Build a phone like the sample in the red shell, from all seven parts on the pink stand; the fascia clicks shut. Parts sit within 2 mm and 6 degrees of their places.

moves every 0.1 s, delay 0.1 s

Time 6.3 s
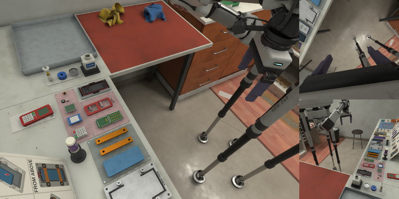C552 R576586336500600500514500599110e537563411

hold
B504501500
B514505500
B528510500
B541514500
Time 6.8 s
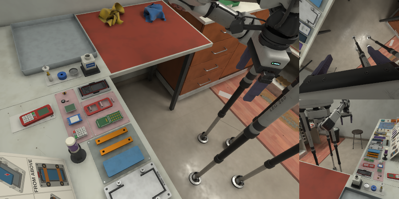C552 R572586336500600499514501599110e535563411

B551516500
B556518499
B556519499
B552518500
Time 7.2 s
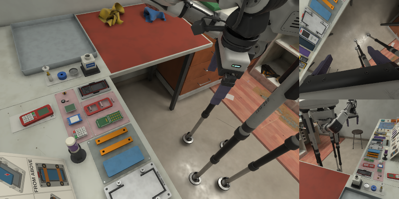C552 R548586332500600500514500599110e513563407

B545515500
B534511500
B521507500
hold
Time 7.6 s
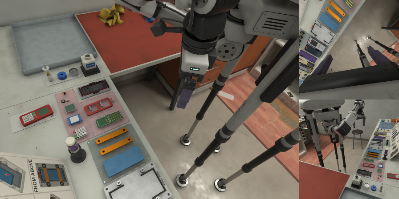C552 R529587328501600500514500599110e493563403

hold
hold
hold
hold
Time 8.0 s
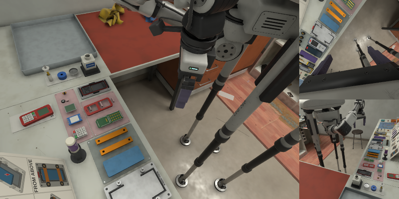C552 R529586328500600500514500599110e491563403

hold
hold
R491503502500502500460e504495511
R481507504500505500460e509489523
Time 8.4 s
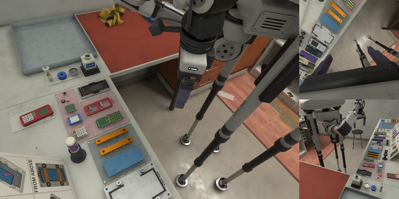C552 R529587328500600500514500599110e491563403

R469511506500509500460e513486532
R460514508500512500460e511494530
R453516509500513500474e507504525
R450517509500513500500e509499523
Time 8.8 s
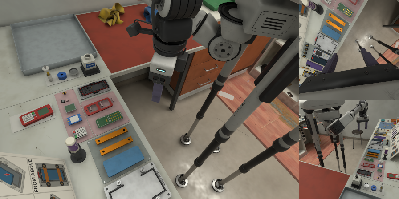C552 R514592331501600500528500596065e495559415

R449518510500513501500e509498520
R449518510500513501500e504505514
R449518510500513500500e500510509
R449518510500513501500e499511506
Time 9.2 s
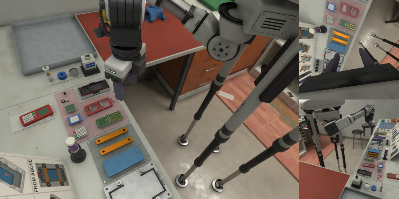C552 R491600334501600500547500588061e497560423

R449519510500513501500e498511503
R450520509500513501500e496511499
R452524508500513501500e495513498
R455530508500513501500e494516497
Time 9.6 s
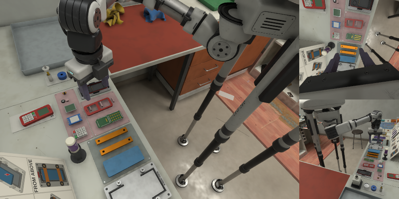C552 R469609338500600500563500578061e496565424

R460537507500513501500e494518497
R466542505500513501500e494521497
R472547504500513500500e494522496
R478549503500513500500e495523497
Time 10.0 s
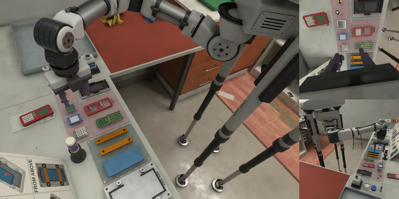C552 R453625341500600500577499564061e494573422

R484543502500511501500e496523498
R489534501499508501500e497525499
R493522500499505501500
R496513500500503501500
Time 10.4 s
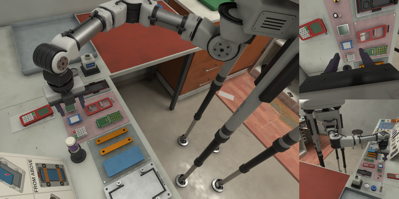C552 R446643342500600500586500551061e492583421

R499505500
R500502500
hold
hold
hold
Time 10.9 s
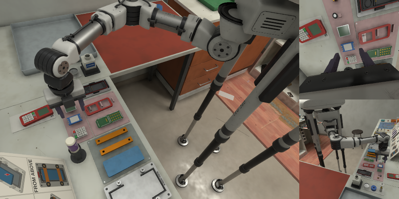C552 R446645342500600500587500550061e492585421

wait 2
R499507500
R498515500
R498522499
R497525499
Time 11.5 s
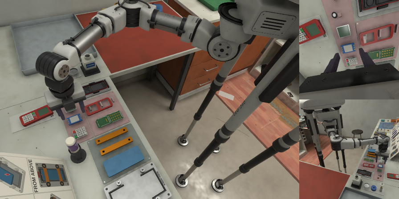C552 R445649342500600500587500550061e492587421

R498520500
R500512500
R500505500
R500502500
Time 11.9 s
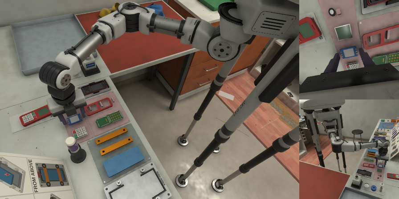C552 R444657342500600500587500550061e491592420

R500501500
R500501500500500500485
hold
hold
hold
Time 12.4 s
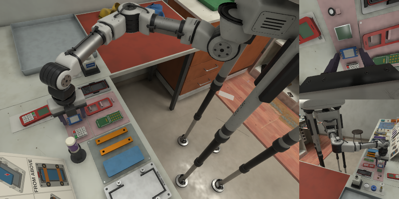C552 R444657342500600500587500550061e491592420

hold
hold
hold
hold
R500495500
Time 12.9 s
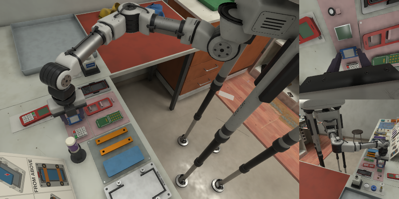C552 R444657342500600500587500550050e491592420

R501491503
R504489512e504490511
R508489523
R511493535
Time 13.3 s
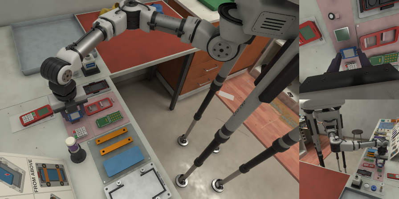C552 R445653346499600500587500550050e492590422

R514498542
R515500546e523498539
R516500547e526496537
R516500547e528496536
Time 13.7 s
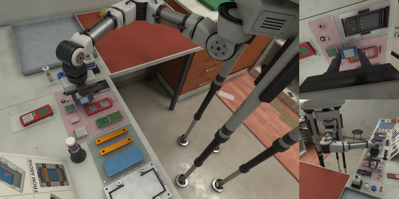C552 R451652364499600500587501550050e500589438

R515501545
R513501538
R510501529
R506503518
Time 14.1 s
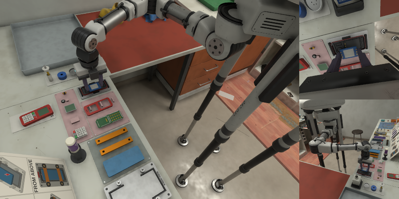C552 R457653382499600500587501550050e512589453

R502504509
R501503503
R500502501
hold
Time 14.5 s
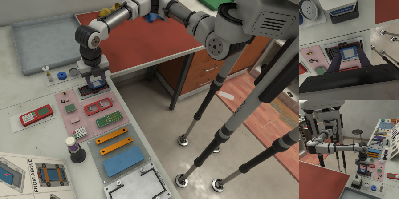C552 R458654386500600500587500550050e516590456

hold
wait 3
R500503499
R500507499
R499508500e498500500
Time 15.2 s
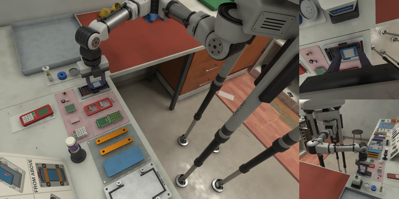C552 R458655386500600500587500550050e516590456

R499506500
R500503500
R501502500500500500514
R500501500500500500504
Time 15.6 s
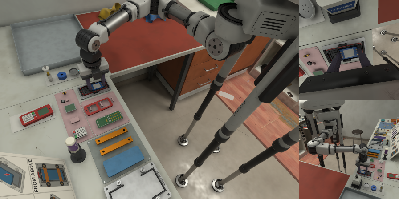C552 R458657386500600500587500550050e515591456

hold
hold
hold
hold
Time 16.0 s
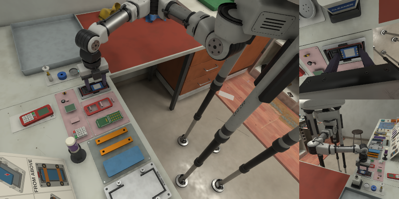C552 R457657386500600500586500550053e515591456

hold
hold
R500496500
R499491499500498500500
R492486495500485500500
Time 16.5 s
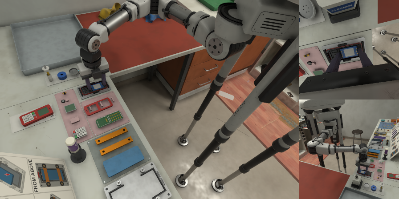C552 R458656386500600500586500550054e515590456

R484486489500471500471
R474491483500465500500e479495480
R467496478500464500500e474495472
R464499476500463500500
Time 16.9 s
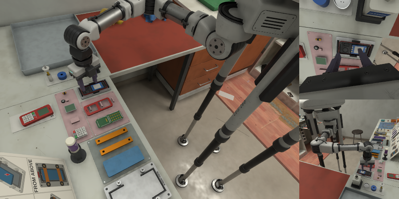C552 R449651380500600500558500581054e510588451

R464501476500463500500
R464500476500464500500
R465501477500465501500
R471505481500469501500e483501471
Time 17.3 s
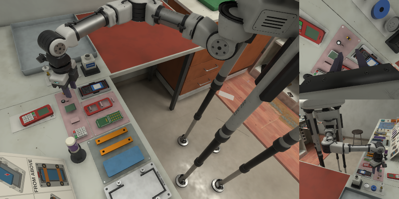C552 R434651369501600500507500600031e499589436

R479509486500476501500
R488509493500485501500
R496507498500492501500
R500505500
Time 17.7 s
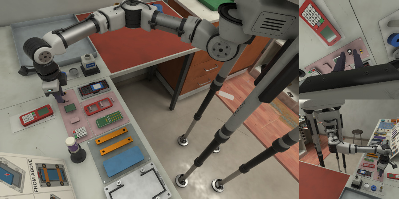C552 R426655364500600500476500597025e493591425

hold
hold
R499500500
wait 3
R500504500
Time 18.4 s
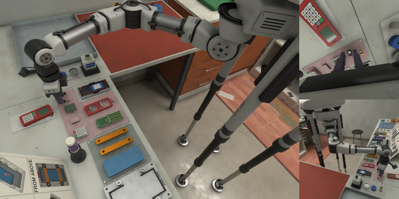C552 R426656364500600500474500597025e493591425

R500507501
R500508501
R500506500
R500504500
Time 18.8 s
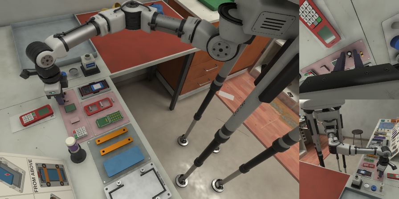C552 R426658364500600500474500597025e493593425

R500503500
hold
hold
R500500500500500500487
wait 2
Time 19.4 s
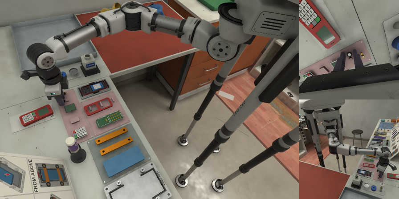C552 R426659364500600500474500597025e493594425

hold
hold
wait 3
R500497500
R500493500500502500500
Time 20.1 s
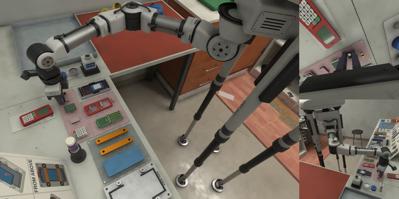C552 R426659364500600500474500597015e493594425

R503488502500515500500e501491503
R508485505500529500500e503489508
R516488511500535500500e508491518
R524494516500536500500
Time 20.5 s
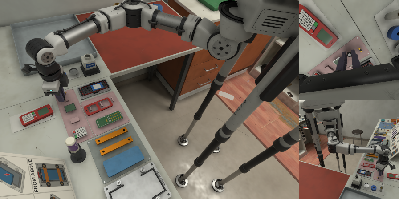C552 R428654365500600500496500600015e494590427

R527496518499536500500
R528499518499537499500
R528501518500537499500e518499526
R527502517500535499500e518497524
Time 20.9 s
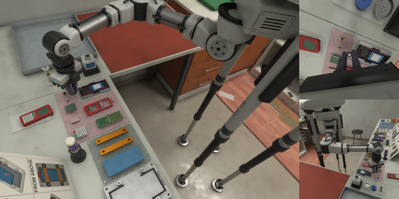C552 R439653373499600500549501587015e501590439

R521504514500530500500e514499518
R514507509500524500500
R507507504500516499500
R502505502500508499500
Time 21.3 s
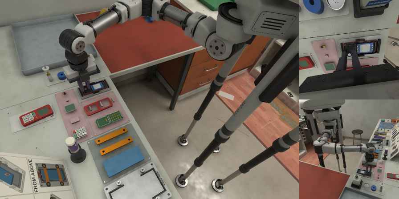C552 R448654379499600500583501556015e507590448

hold
R500501500
hold
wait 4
R500503500500501500500
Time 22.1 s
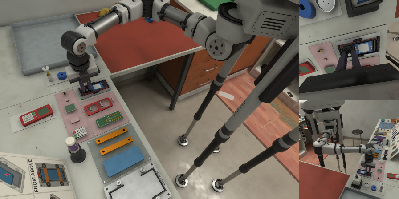C552 R448656379500600500586500550015e508591448

R500505501
R500504501
R500502500500500500514
R500501500500500500504
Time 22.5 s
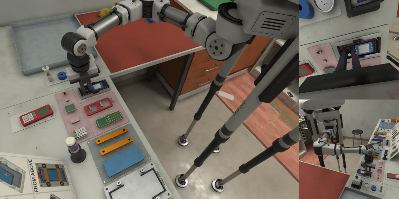C552 R448657380500600500587500550015e508592448

hold
hold
R498501499500500501500
hold
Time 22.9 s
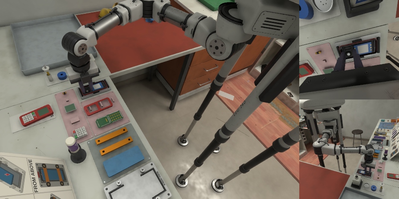C552 R448657380500600500587500550019e508592448

hold
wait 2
R501497500
R500493500
R495487499
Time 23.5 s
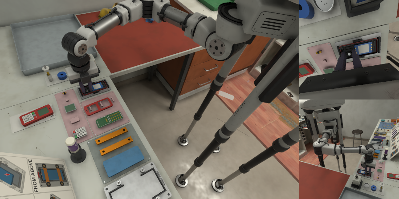C552 R448657380500600500587500550019e508591448

R486485496500500500505
R471489490e483493480
R460496486e476497469
R460500486e477501468
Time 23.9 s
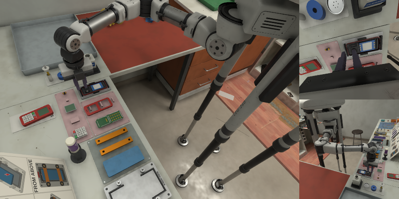C552 R442652377500600500587500550024e504589444

R467502488e482503472
R479503493e489501482
R490505497500499501500
R496505499
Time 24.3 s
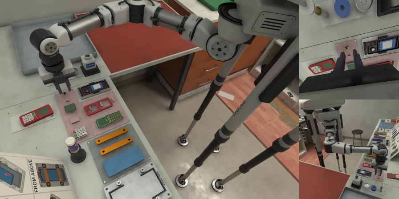C552 R428652372500600500587499550024e497589432

hold
R500501500
hold
hold
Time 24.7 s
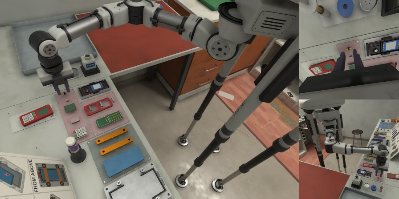C552 R427653372500600500586500550024e496590431

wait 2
R500504500500501500500
R500507501
R500508501
R500506500
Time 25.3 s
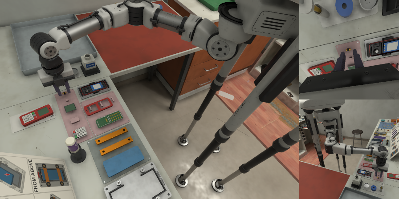C552 R427655372500600500587500550024e496591431

R500504500
hold
R500501500
R500500500500500500487
hold
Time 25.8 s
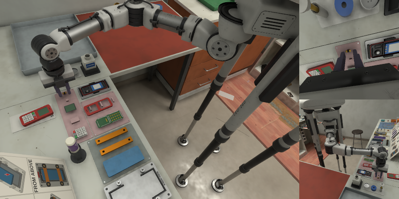C552 R427657372500600500587500550024e496592431

hold
hold
hold
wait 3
R501496500
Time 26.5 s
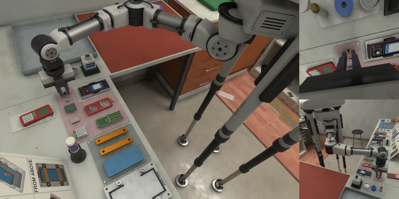C552 R427657372500600500587500550016e496592431

R503492501
R512491505
R522492510e512493521
R533495515e519494529
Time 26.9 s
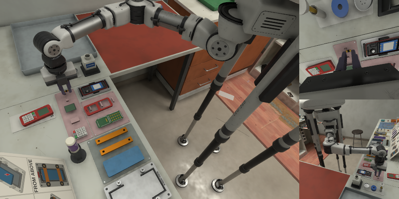C552 R431654374499600500587500550016e498591434

R540499518e524498533
R535503515e521500527
R525507511
R513507506
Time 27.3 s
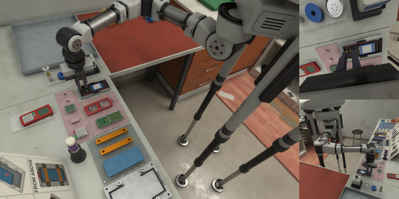C552 R445654381499600500587501550016e507589447

R505506502
R501504500
hold
hold
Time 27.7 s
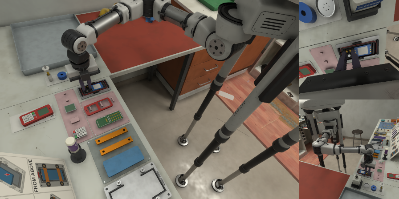C552 R448656382500600500587500550016e509591449

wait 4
R500502500500499500500
R499503500
R499503500
R500502500
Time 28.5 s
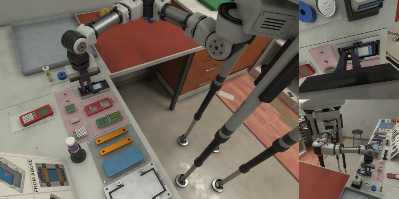C552 R447657381500600500586500550016e509591449

R500502500
R500501500500500500514
R500501500500500500504
hold
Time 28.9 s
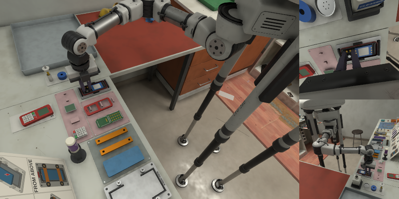C552 R447657381500600500586500550016e508591449

hold
hold
hold
hold
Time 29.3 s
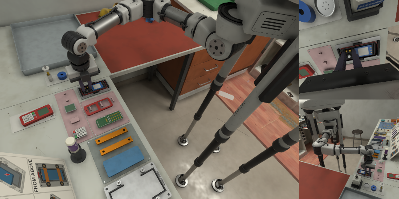C552 R448657382500600500586500550019e509591449

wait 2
R501499501
R502498502
R505498505
R508499507
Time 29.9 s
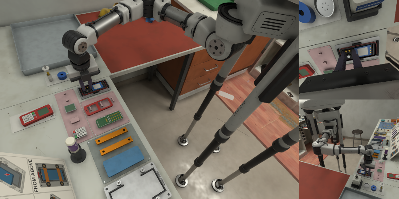C552 R448657382500600500586500550020e509591449

R506501505
R502503502
R501503500
R500502500
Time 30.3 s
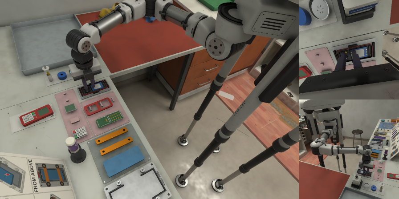C552 R450657384500600500586500550020e511592452

hold
R500502500
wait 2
R500497500
R501491498500500500496
R507486489e497491498
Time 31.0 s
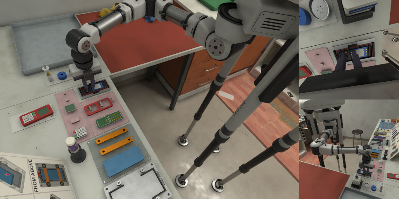C552 R450656384500600500586500550020e511592452

R513485479e495490495
R520491468500500500506e492493491
R525497461
R527501458
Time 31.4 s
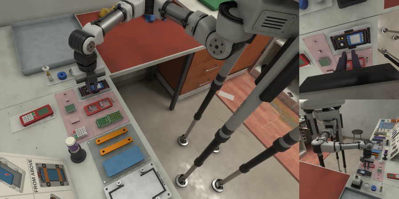C552 R457652373500600500586500550015e509588449

R526500458
R527500457
R527500458
R523502465e485498479
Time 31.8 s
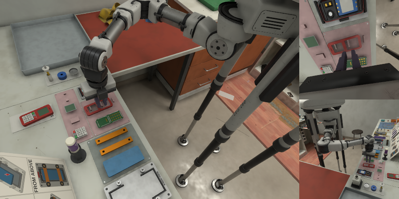C552 R470652355500600500586500550016e503589441

R517503473e489496483
R510504484
R505505492
R501504497
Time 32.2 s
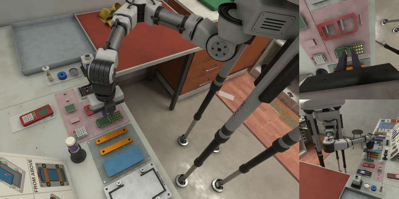C552 R476653345500600500586500550016e498589434

hold
R500501500
hold
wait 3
R500504501500501500500
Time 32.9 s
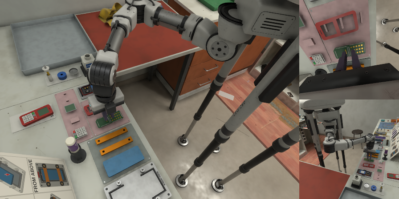C552 R477654345500600500586500550016e497590433

R500507501
R500507500
R499506500
R499504500
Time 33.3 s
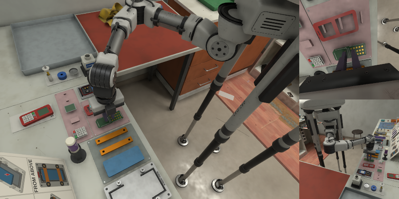C552 R477657345500600500587500550016e497591433

R500502500
hold
hold
R500501500500500500485
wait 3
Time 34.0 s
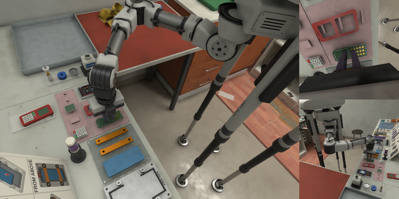C552 R476657345500600500587500550016e497592433

hold
hold
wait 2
R500496500
R499491502
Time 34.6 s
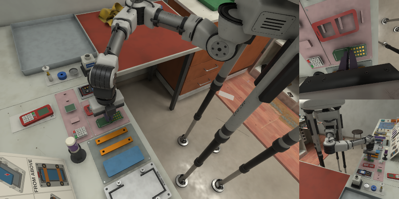C552 R477657345500600500587500550005e497592433

R494486509501500501500
R489484519
R483489531501500501500e513489519
R478496541502500502500
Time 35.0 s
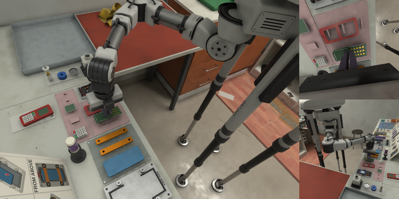C552 R474652349499600501587500550005e499589436

R475499546502500502500
R475499546502500502500
R475500546502500502500e519496522
R476501544502500502500e516495517
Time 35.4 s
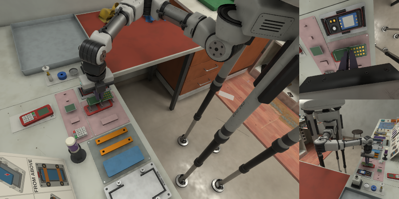C552 R463651368496600503587502550005e507587447

R481503536e512499512
R486506526501500501500e508502508
R492506514501500501500
R497506504
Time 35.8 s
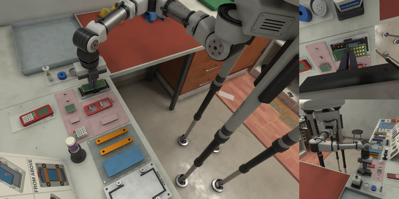C552 R454652383494600505587502550005e512586453

hold
R500502500
hold
hold
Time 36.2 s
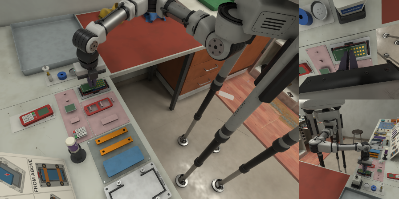C552 R454654384494600506587503550005e512587453

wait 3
R500502500501500501500
R499504500501499502500
R499504500
R500504500
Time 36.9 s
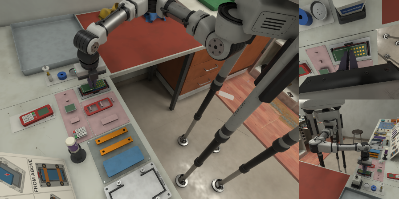C552 R453655384492599506586503550005e513587453

hold
R500502499
R501501498
R503500497
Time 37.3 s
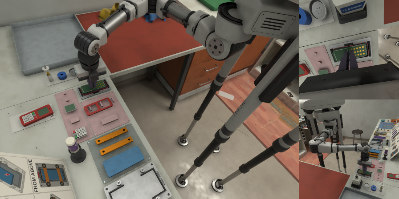C552 R453656384492599506586504551005e512588453

R504500498
R504500499
R502501500499500498500
R501502500497500496500
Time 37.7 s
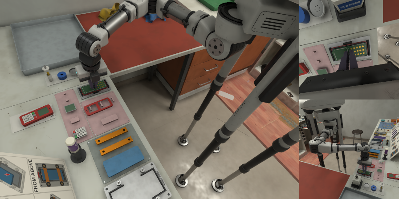C552 R455656384492599506586504551005e513588453

R500502500496500496500
R500502500496500496514
R500502500498500498505
R500502500500500499500
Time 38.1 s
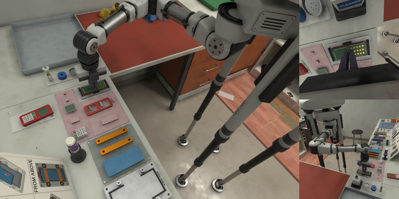C552 R455657383498600501586501550005e513590454

hold
hold
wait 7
R501502500
R501502501
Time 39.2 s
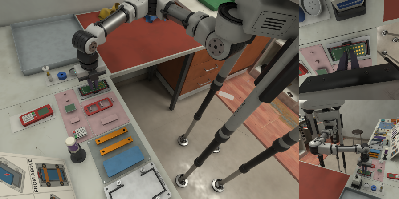C552 R455657383498600501586501551010e513591453

R502502501
hold
hold
R500502500
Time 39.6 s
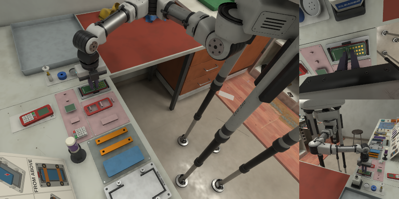C552 R455657384498600501586501550010e513591454

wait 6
R499502501
hold
R499502501
R499501501
hold
R499501501
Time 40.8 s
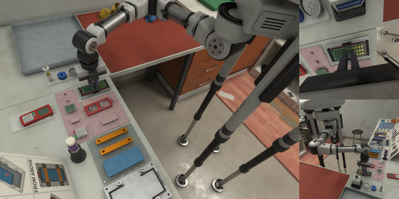C552 R455657384499600501586501551010e513591454

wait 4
R500497501
R499493499500497500500
R495488493500482500500
R491486486500465500534
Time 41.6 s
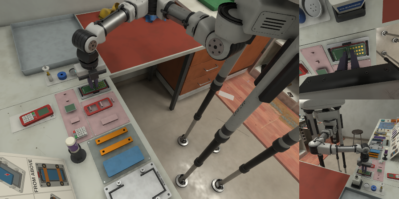C552 R455656384499600501585501552010e513590454

R485490478500458500500e482491481
R481496472500457499500e478493476
R479499469501456499500e475498470
R479500468500456500500e476501469
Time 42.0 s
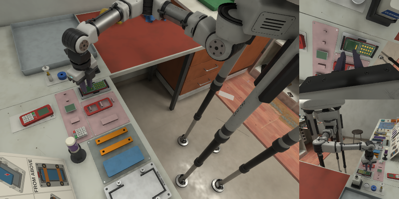C552 R449651375499600500543500590030e506588446

R479500468500456500500e479503470
R480500469500458500500e481501470
R483503474500464500500e485502474
R486504481500471500500
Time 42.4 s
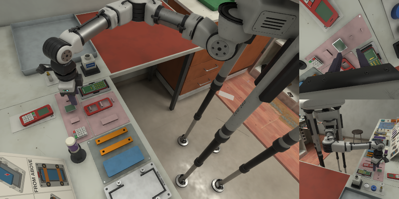C552 R440651361500600500479500598044e497588432

R492505489500481500500
R497505495500491500500
R500504499500497500500
R500502500
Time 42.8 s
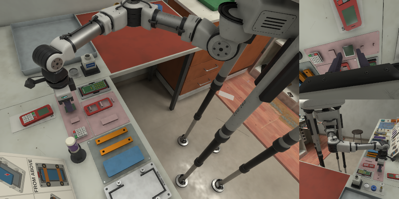C552 R437653355500600500451500587044e494590426

hold
hold
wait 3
R501504500
R501507500500499500500
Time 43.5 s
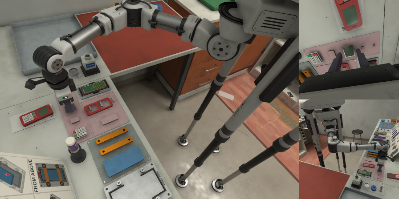C552 R437654355500600500450500587044e494590426

R500508500
R500506500
R500504500
R500502500
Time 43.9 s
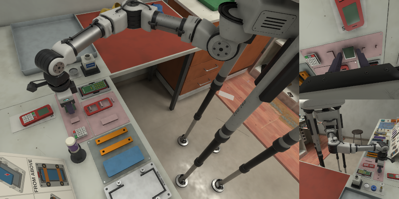C552 R437657355500600500450500586044e494592426

R500501500
R500501500500500500485
hold
hold
hold
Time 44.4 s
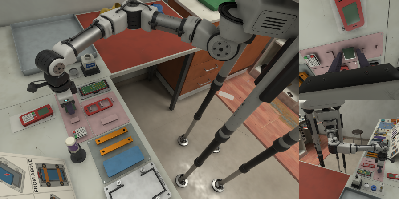C552 R437658355500600500450500586041e494592426

hold
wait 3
R500496500
R501492502
R504488508
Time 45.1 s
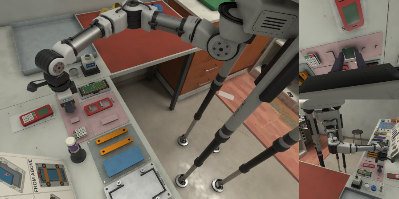C552 R437657355500600500450500586034e494592426

R508486516e508490517
R514490528e515492527
R518497536e521496534
R520500539e523497534
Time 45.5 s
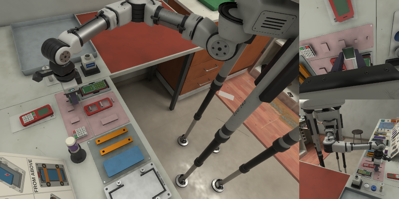C552 R441652365500600500450500586034e497589433

R519501537
R515503530
R511506521
R506507511
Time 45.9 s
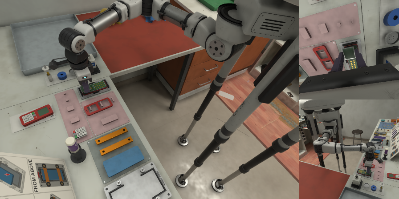C552 R448653379500600500450500586034e507589447

R502505504
R500503501
R500502500
hold
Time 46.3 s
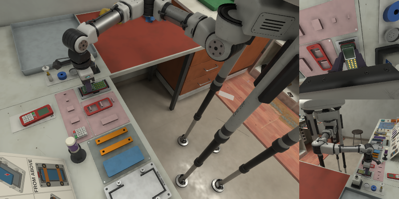C552 R449655381500600500450500586034e509590449

hold
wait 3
R500503500
R500505501
R500504501
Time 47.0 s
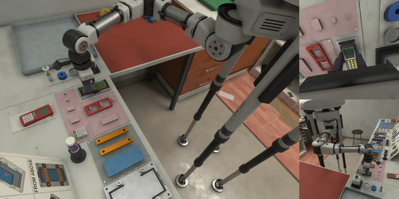C552 R449656381500600500450500586034e509590449

R500502500500500500514
R500501500500500500505
hold
hold
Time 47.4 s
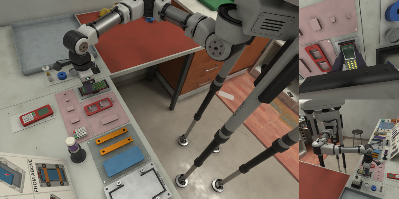C552 R449657381500600500450500586035e509591449

hold
hold
hold
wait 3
R500495499
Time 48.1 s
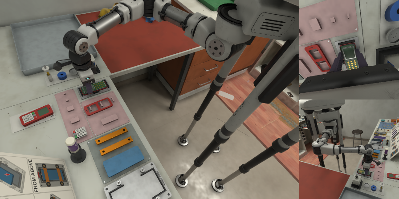C552 R449657381500600500450500586039e509591450

R500489496500500500510
R501487485e492491491
R501489471e486490484
R501493457
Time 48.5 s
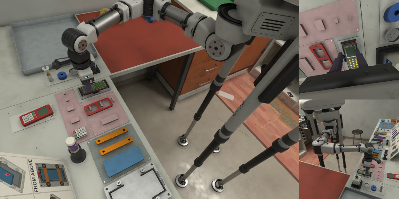C552 R449653379500600500450500586039e508589448

R501498448
R502500445
R502500445e477499462
R502500445e478498459
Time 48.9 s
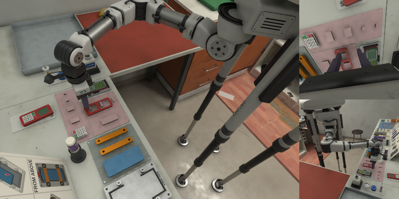C552 R450651357500600500450500586049e498589435

R502500446e481500459
R502501454e485500463
R501503465
R500504479
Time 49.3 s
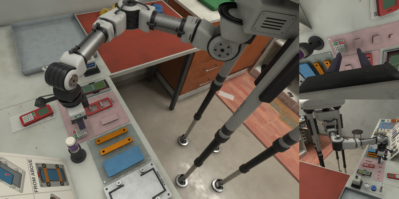C552 R452652335500600500450500586049e490588417

R500505490
R500504497
R500502499
R500501500
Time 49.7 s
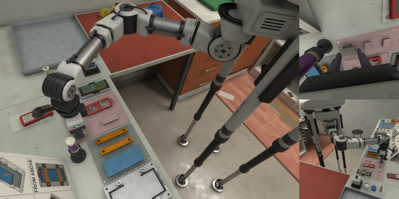C552 R452653329500600500450500586049e489589412

hold
R500500500500501500500
hold
hold
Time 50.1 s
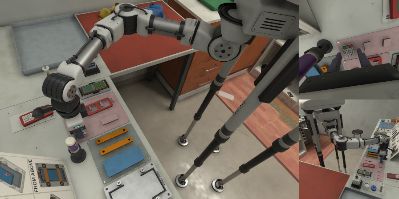C552 R452654329500600500450500587049e489590412

R501504500
R501507500
R500508500
R500506500
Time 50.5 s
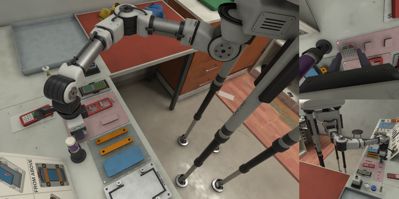C552 R452656329500600500450500587049e489591412

R500504500
R500502500
hold
R500500500500500500480
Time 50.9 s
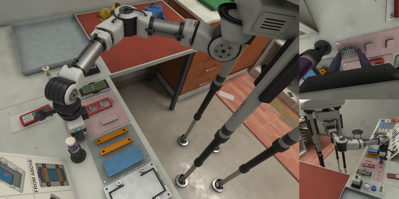C552 R452657329500600500450500587049e489592412

hold
hold
hold
hold
hold
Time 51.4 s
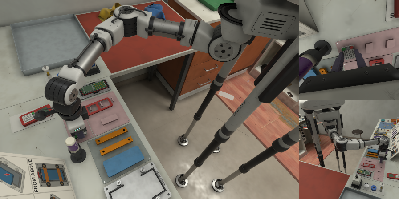C552 R452657329500600500450500587033e489592412

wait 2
R500496500
R500491503
R502488513
R504489526e508492525
R506493539e514494536
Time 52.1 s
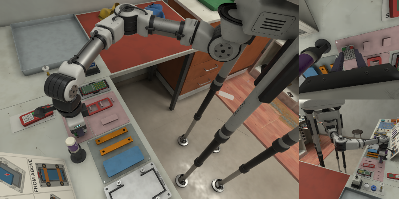C552 R453654331500600500450500587033e489590414

R508498548e518497542
R508500552e522499544
R508500553e525499543
R509501553501499500500e527499541
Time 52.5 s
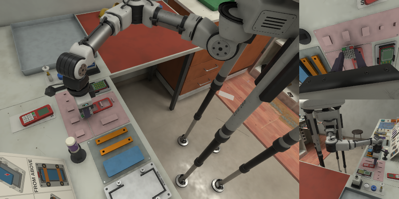C552 R455652351500600500450500587033e497588432

R508500553
R508500552e531498536
R508501550500500499500e532497534
R506503541
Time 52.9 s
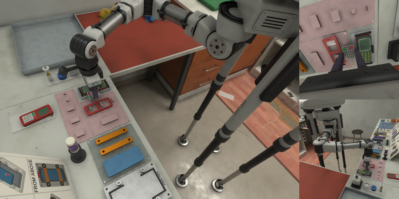C552 R458652374499600500449500586033e509588449

R505505530
R503507516
R500506505
R500504500
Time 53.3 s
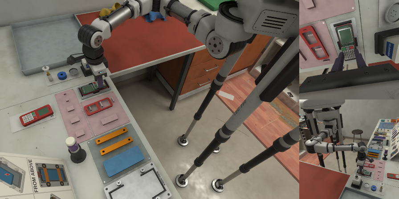C552 R460654388500600500450500586033e518589458

R500502500
hold
hold
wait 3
R500502500
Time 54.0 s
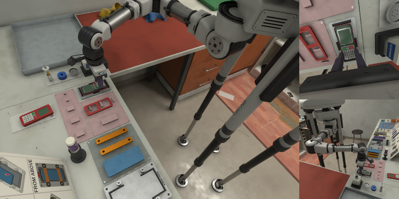C552 R460655388500600500449500586033e518589458

R500504500
hold
R500502500500501500514
R500501500500501500508
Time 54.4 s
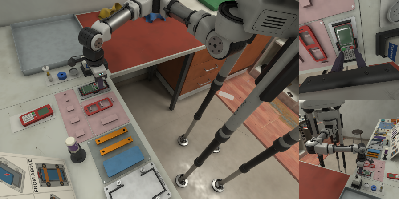C552 R460656388500600500450500586033e518590458

R500501500500500500500
hold
hold
hold
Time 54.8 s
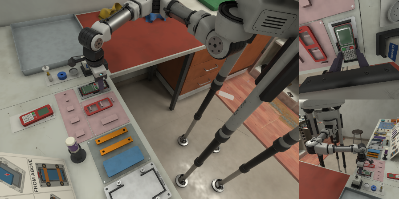C552 R460657388500600500450500587041e518590458

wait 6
R500496500
R500491498
R501488490501499501500
R502488480501498501517e490489491
R503492470501498501500
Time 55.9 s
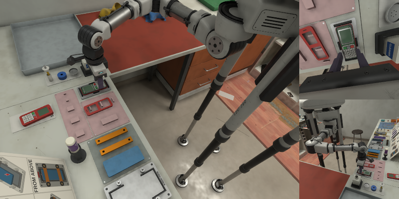C552 R460653386499600501450499586041e517589457

R504497463502499502500
R504499460502498502500
R504501461
R504504467501499501500e482499479
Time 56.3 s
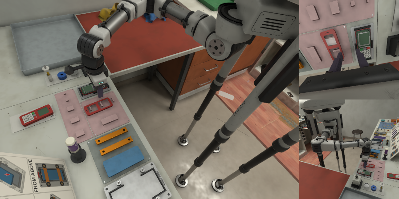C552 R462651371497600503447496585041e508586448

R503507476501499501500
R501507487
R500506495
R500504499
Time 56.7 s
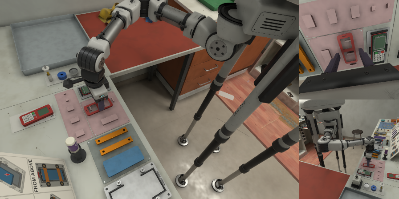C552 R464653360496600505446494584058e502587441

R500503500
hold
hold
hold
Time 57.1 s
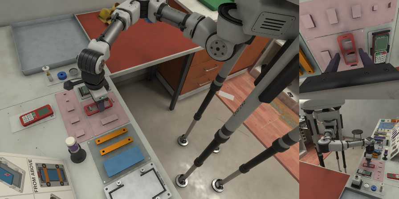C552 R464655360496600504446494584058e502588441

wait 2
R500503500500499501500
R500507500
R500508500
R500506500
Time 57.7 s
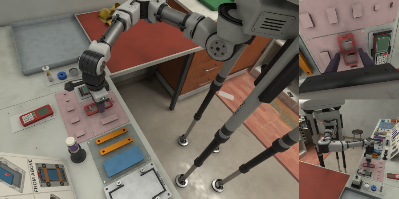C552 R464657360495600504445494584058e502589441

R500504500
R500502500
hold
R500500500500500500479
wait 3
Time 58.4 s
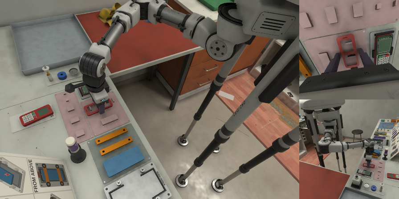C552 R464658360495600504445494584058e502590441

hold
hold
hold
hold
R500496500
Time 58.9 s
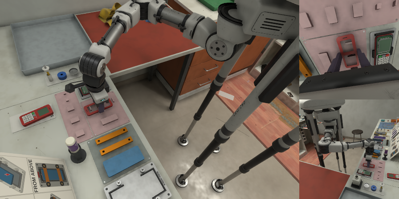C552 R464658360495600504445494584047e502590441

R499491503
R496488512500501499500
R492487523499502498500e511493514
R488492536497503498500e519495523
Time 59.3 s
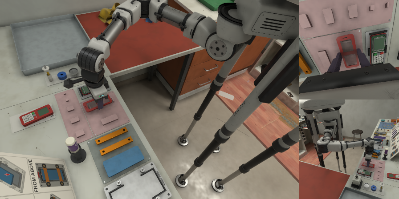C552 R462654363496600504446494584047e503588442

R485498544497502498500
R486501541498502498500
R489502532499502498500
R493503520
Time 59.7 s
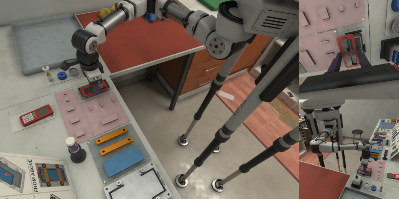C552 R456653380499600500449499586047e511588452

R497504510
R499503504
R499502501
hold
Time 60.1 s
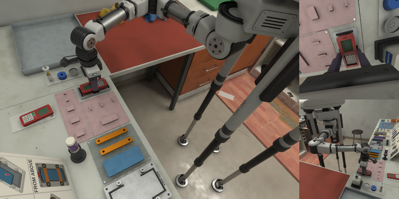C552 R455654385500600500449500586047e513589454

hold
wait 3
R501502500499501500500
R501504500
R501504500
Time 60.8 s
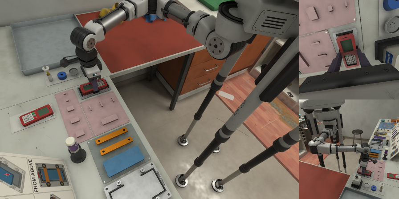C552 R455655384500600500450500587047e513590454

R500504500
R500504500
R500505500
R500506500
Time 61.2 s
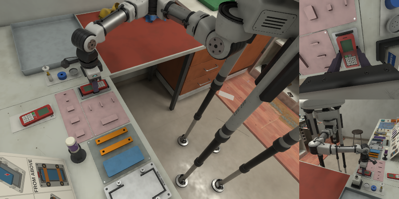C552 R455656384500600500450500587047e514591454

R500508500
Re499500499
hold
R500504500
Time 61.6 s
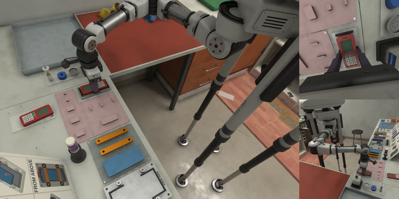C552 R455657384499600499450500587047e514590454

R500501500
R500499500
hold
R500498500
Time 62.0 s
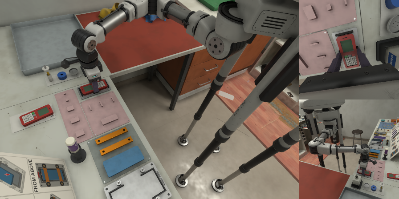C552 R455657384500600500450500587047e513590454

hold
hold
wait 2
R500497500
R500494500
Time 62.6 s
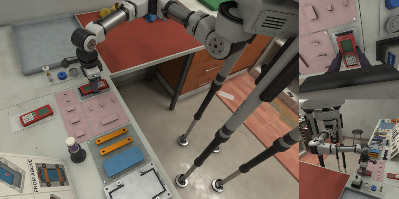C552 R455656384500600500450500587047e514590454

R500492500
R500492500
hold
hold
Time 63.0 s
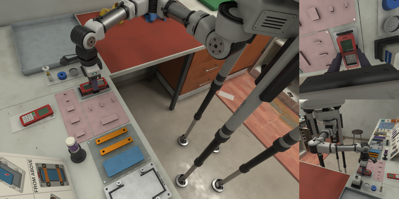C552 R455653384500600500450500587047e514589454

hold
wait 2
R499504500
R499508500499500500500
R500508500
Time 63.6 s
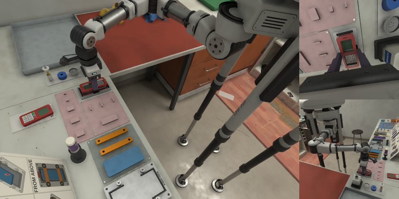C552 R454654384500600499450500587047e514589454

R500506500
R500505500
R500505500
R500504500
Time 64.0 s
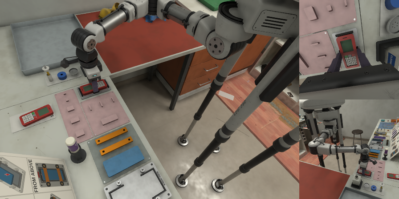C552 R454657384500600499450501587047e514591454

R500504500
R500505500
R500507500500500500500
hold
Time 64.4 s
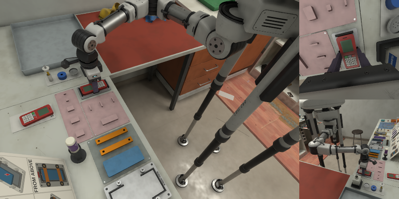C552 R454657384499600499450500587047e514591454

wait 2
R500503500
R500500500
R500498500e499495501
R500497500
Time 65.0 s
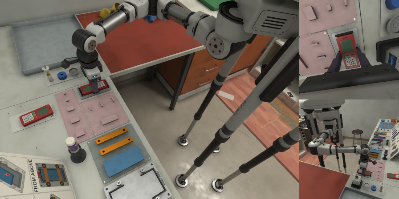C552 R454657384499600499450501587047e514591454

hold
hold
hold
hold
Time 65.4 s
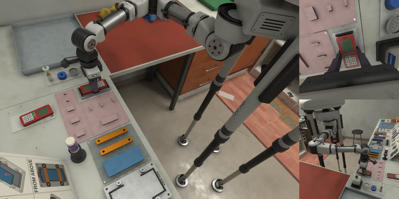C552 R454656384499600499450501587047e514590454

hold
R500501500
R500502500
R500502500
R500501500500500500514
R500500500500500500508
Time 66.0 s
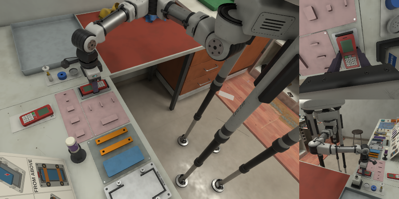C552 R454657384499600499450501587047e514590454

hold
hold
R500499500
R500493500
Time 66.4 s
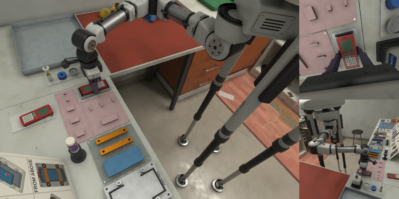C552 R454657384499600499450501587055e514590454

R500485500
R502474500
R503465501e503481502
R504462502e504478502
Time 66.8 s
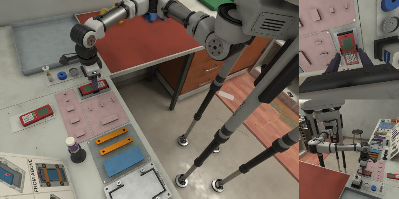C552 R455650384499600499450501587055e514588454

R505466503
R504476502
R502486501
R501494500
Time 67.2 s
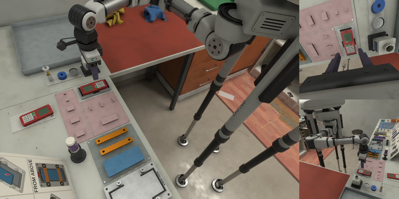C552 R456636385499600499450501587055e516580456

hold
hold
hold
hold
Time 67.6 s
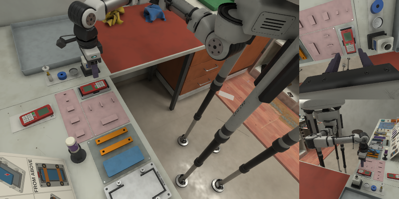C552 R457634385499600499450501587055e516580456

hold
hold
hold
hold
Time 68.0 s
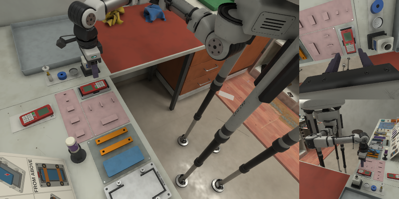C552 R457634385499600499450501587055e516580456

hold
hold
hold
hold
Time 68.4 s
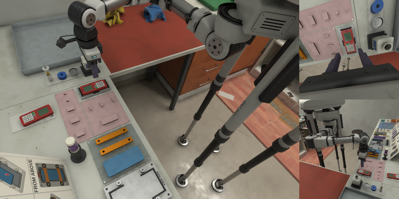C552 R457635385499600499450501587055e516580456

done
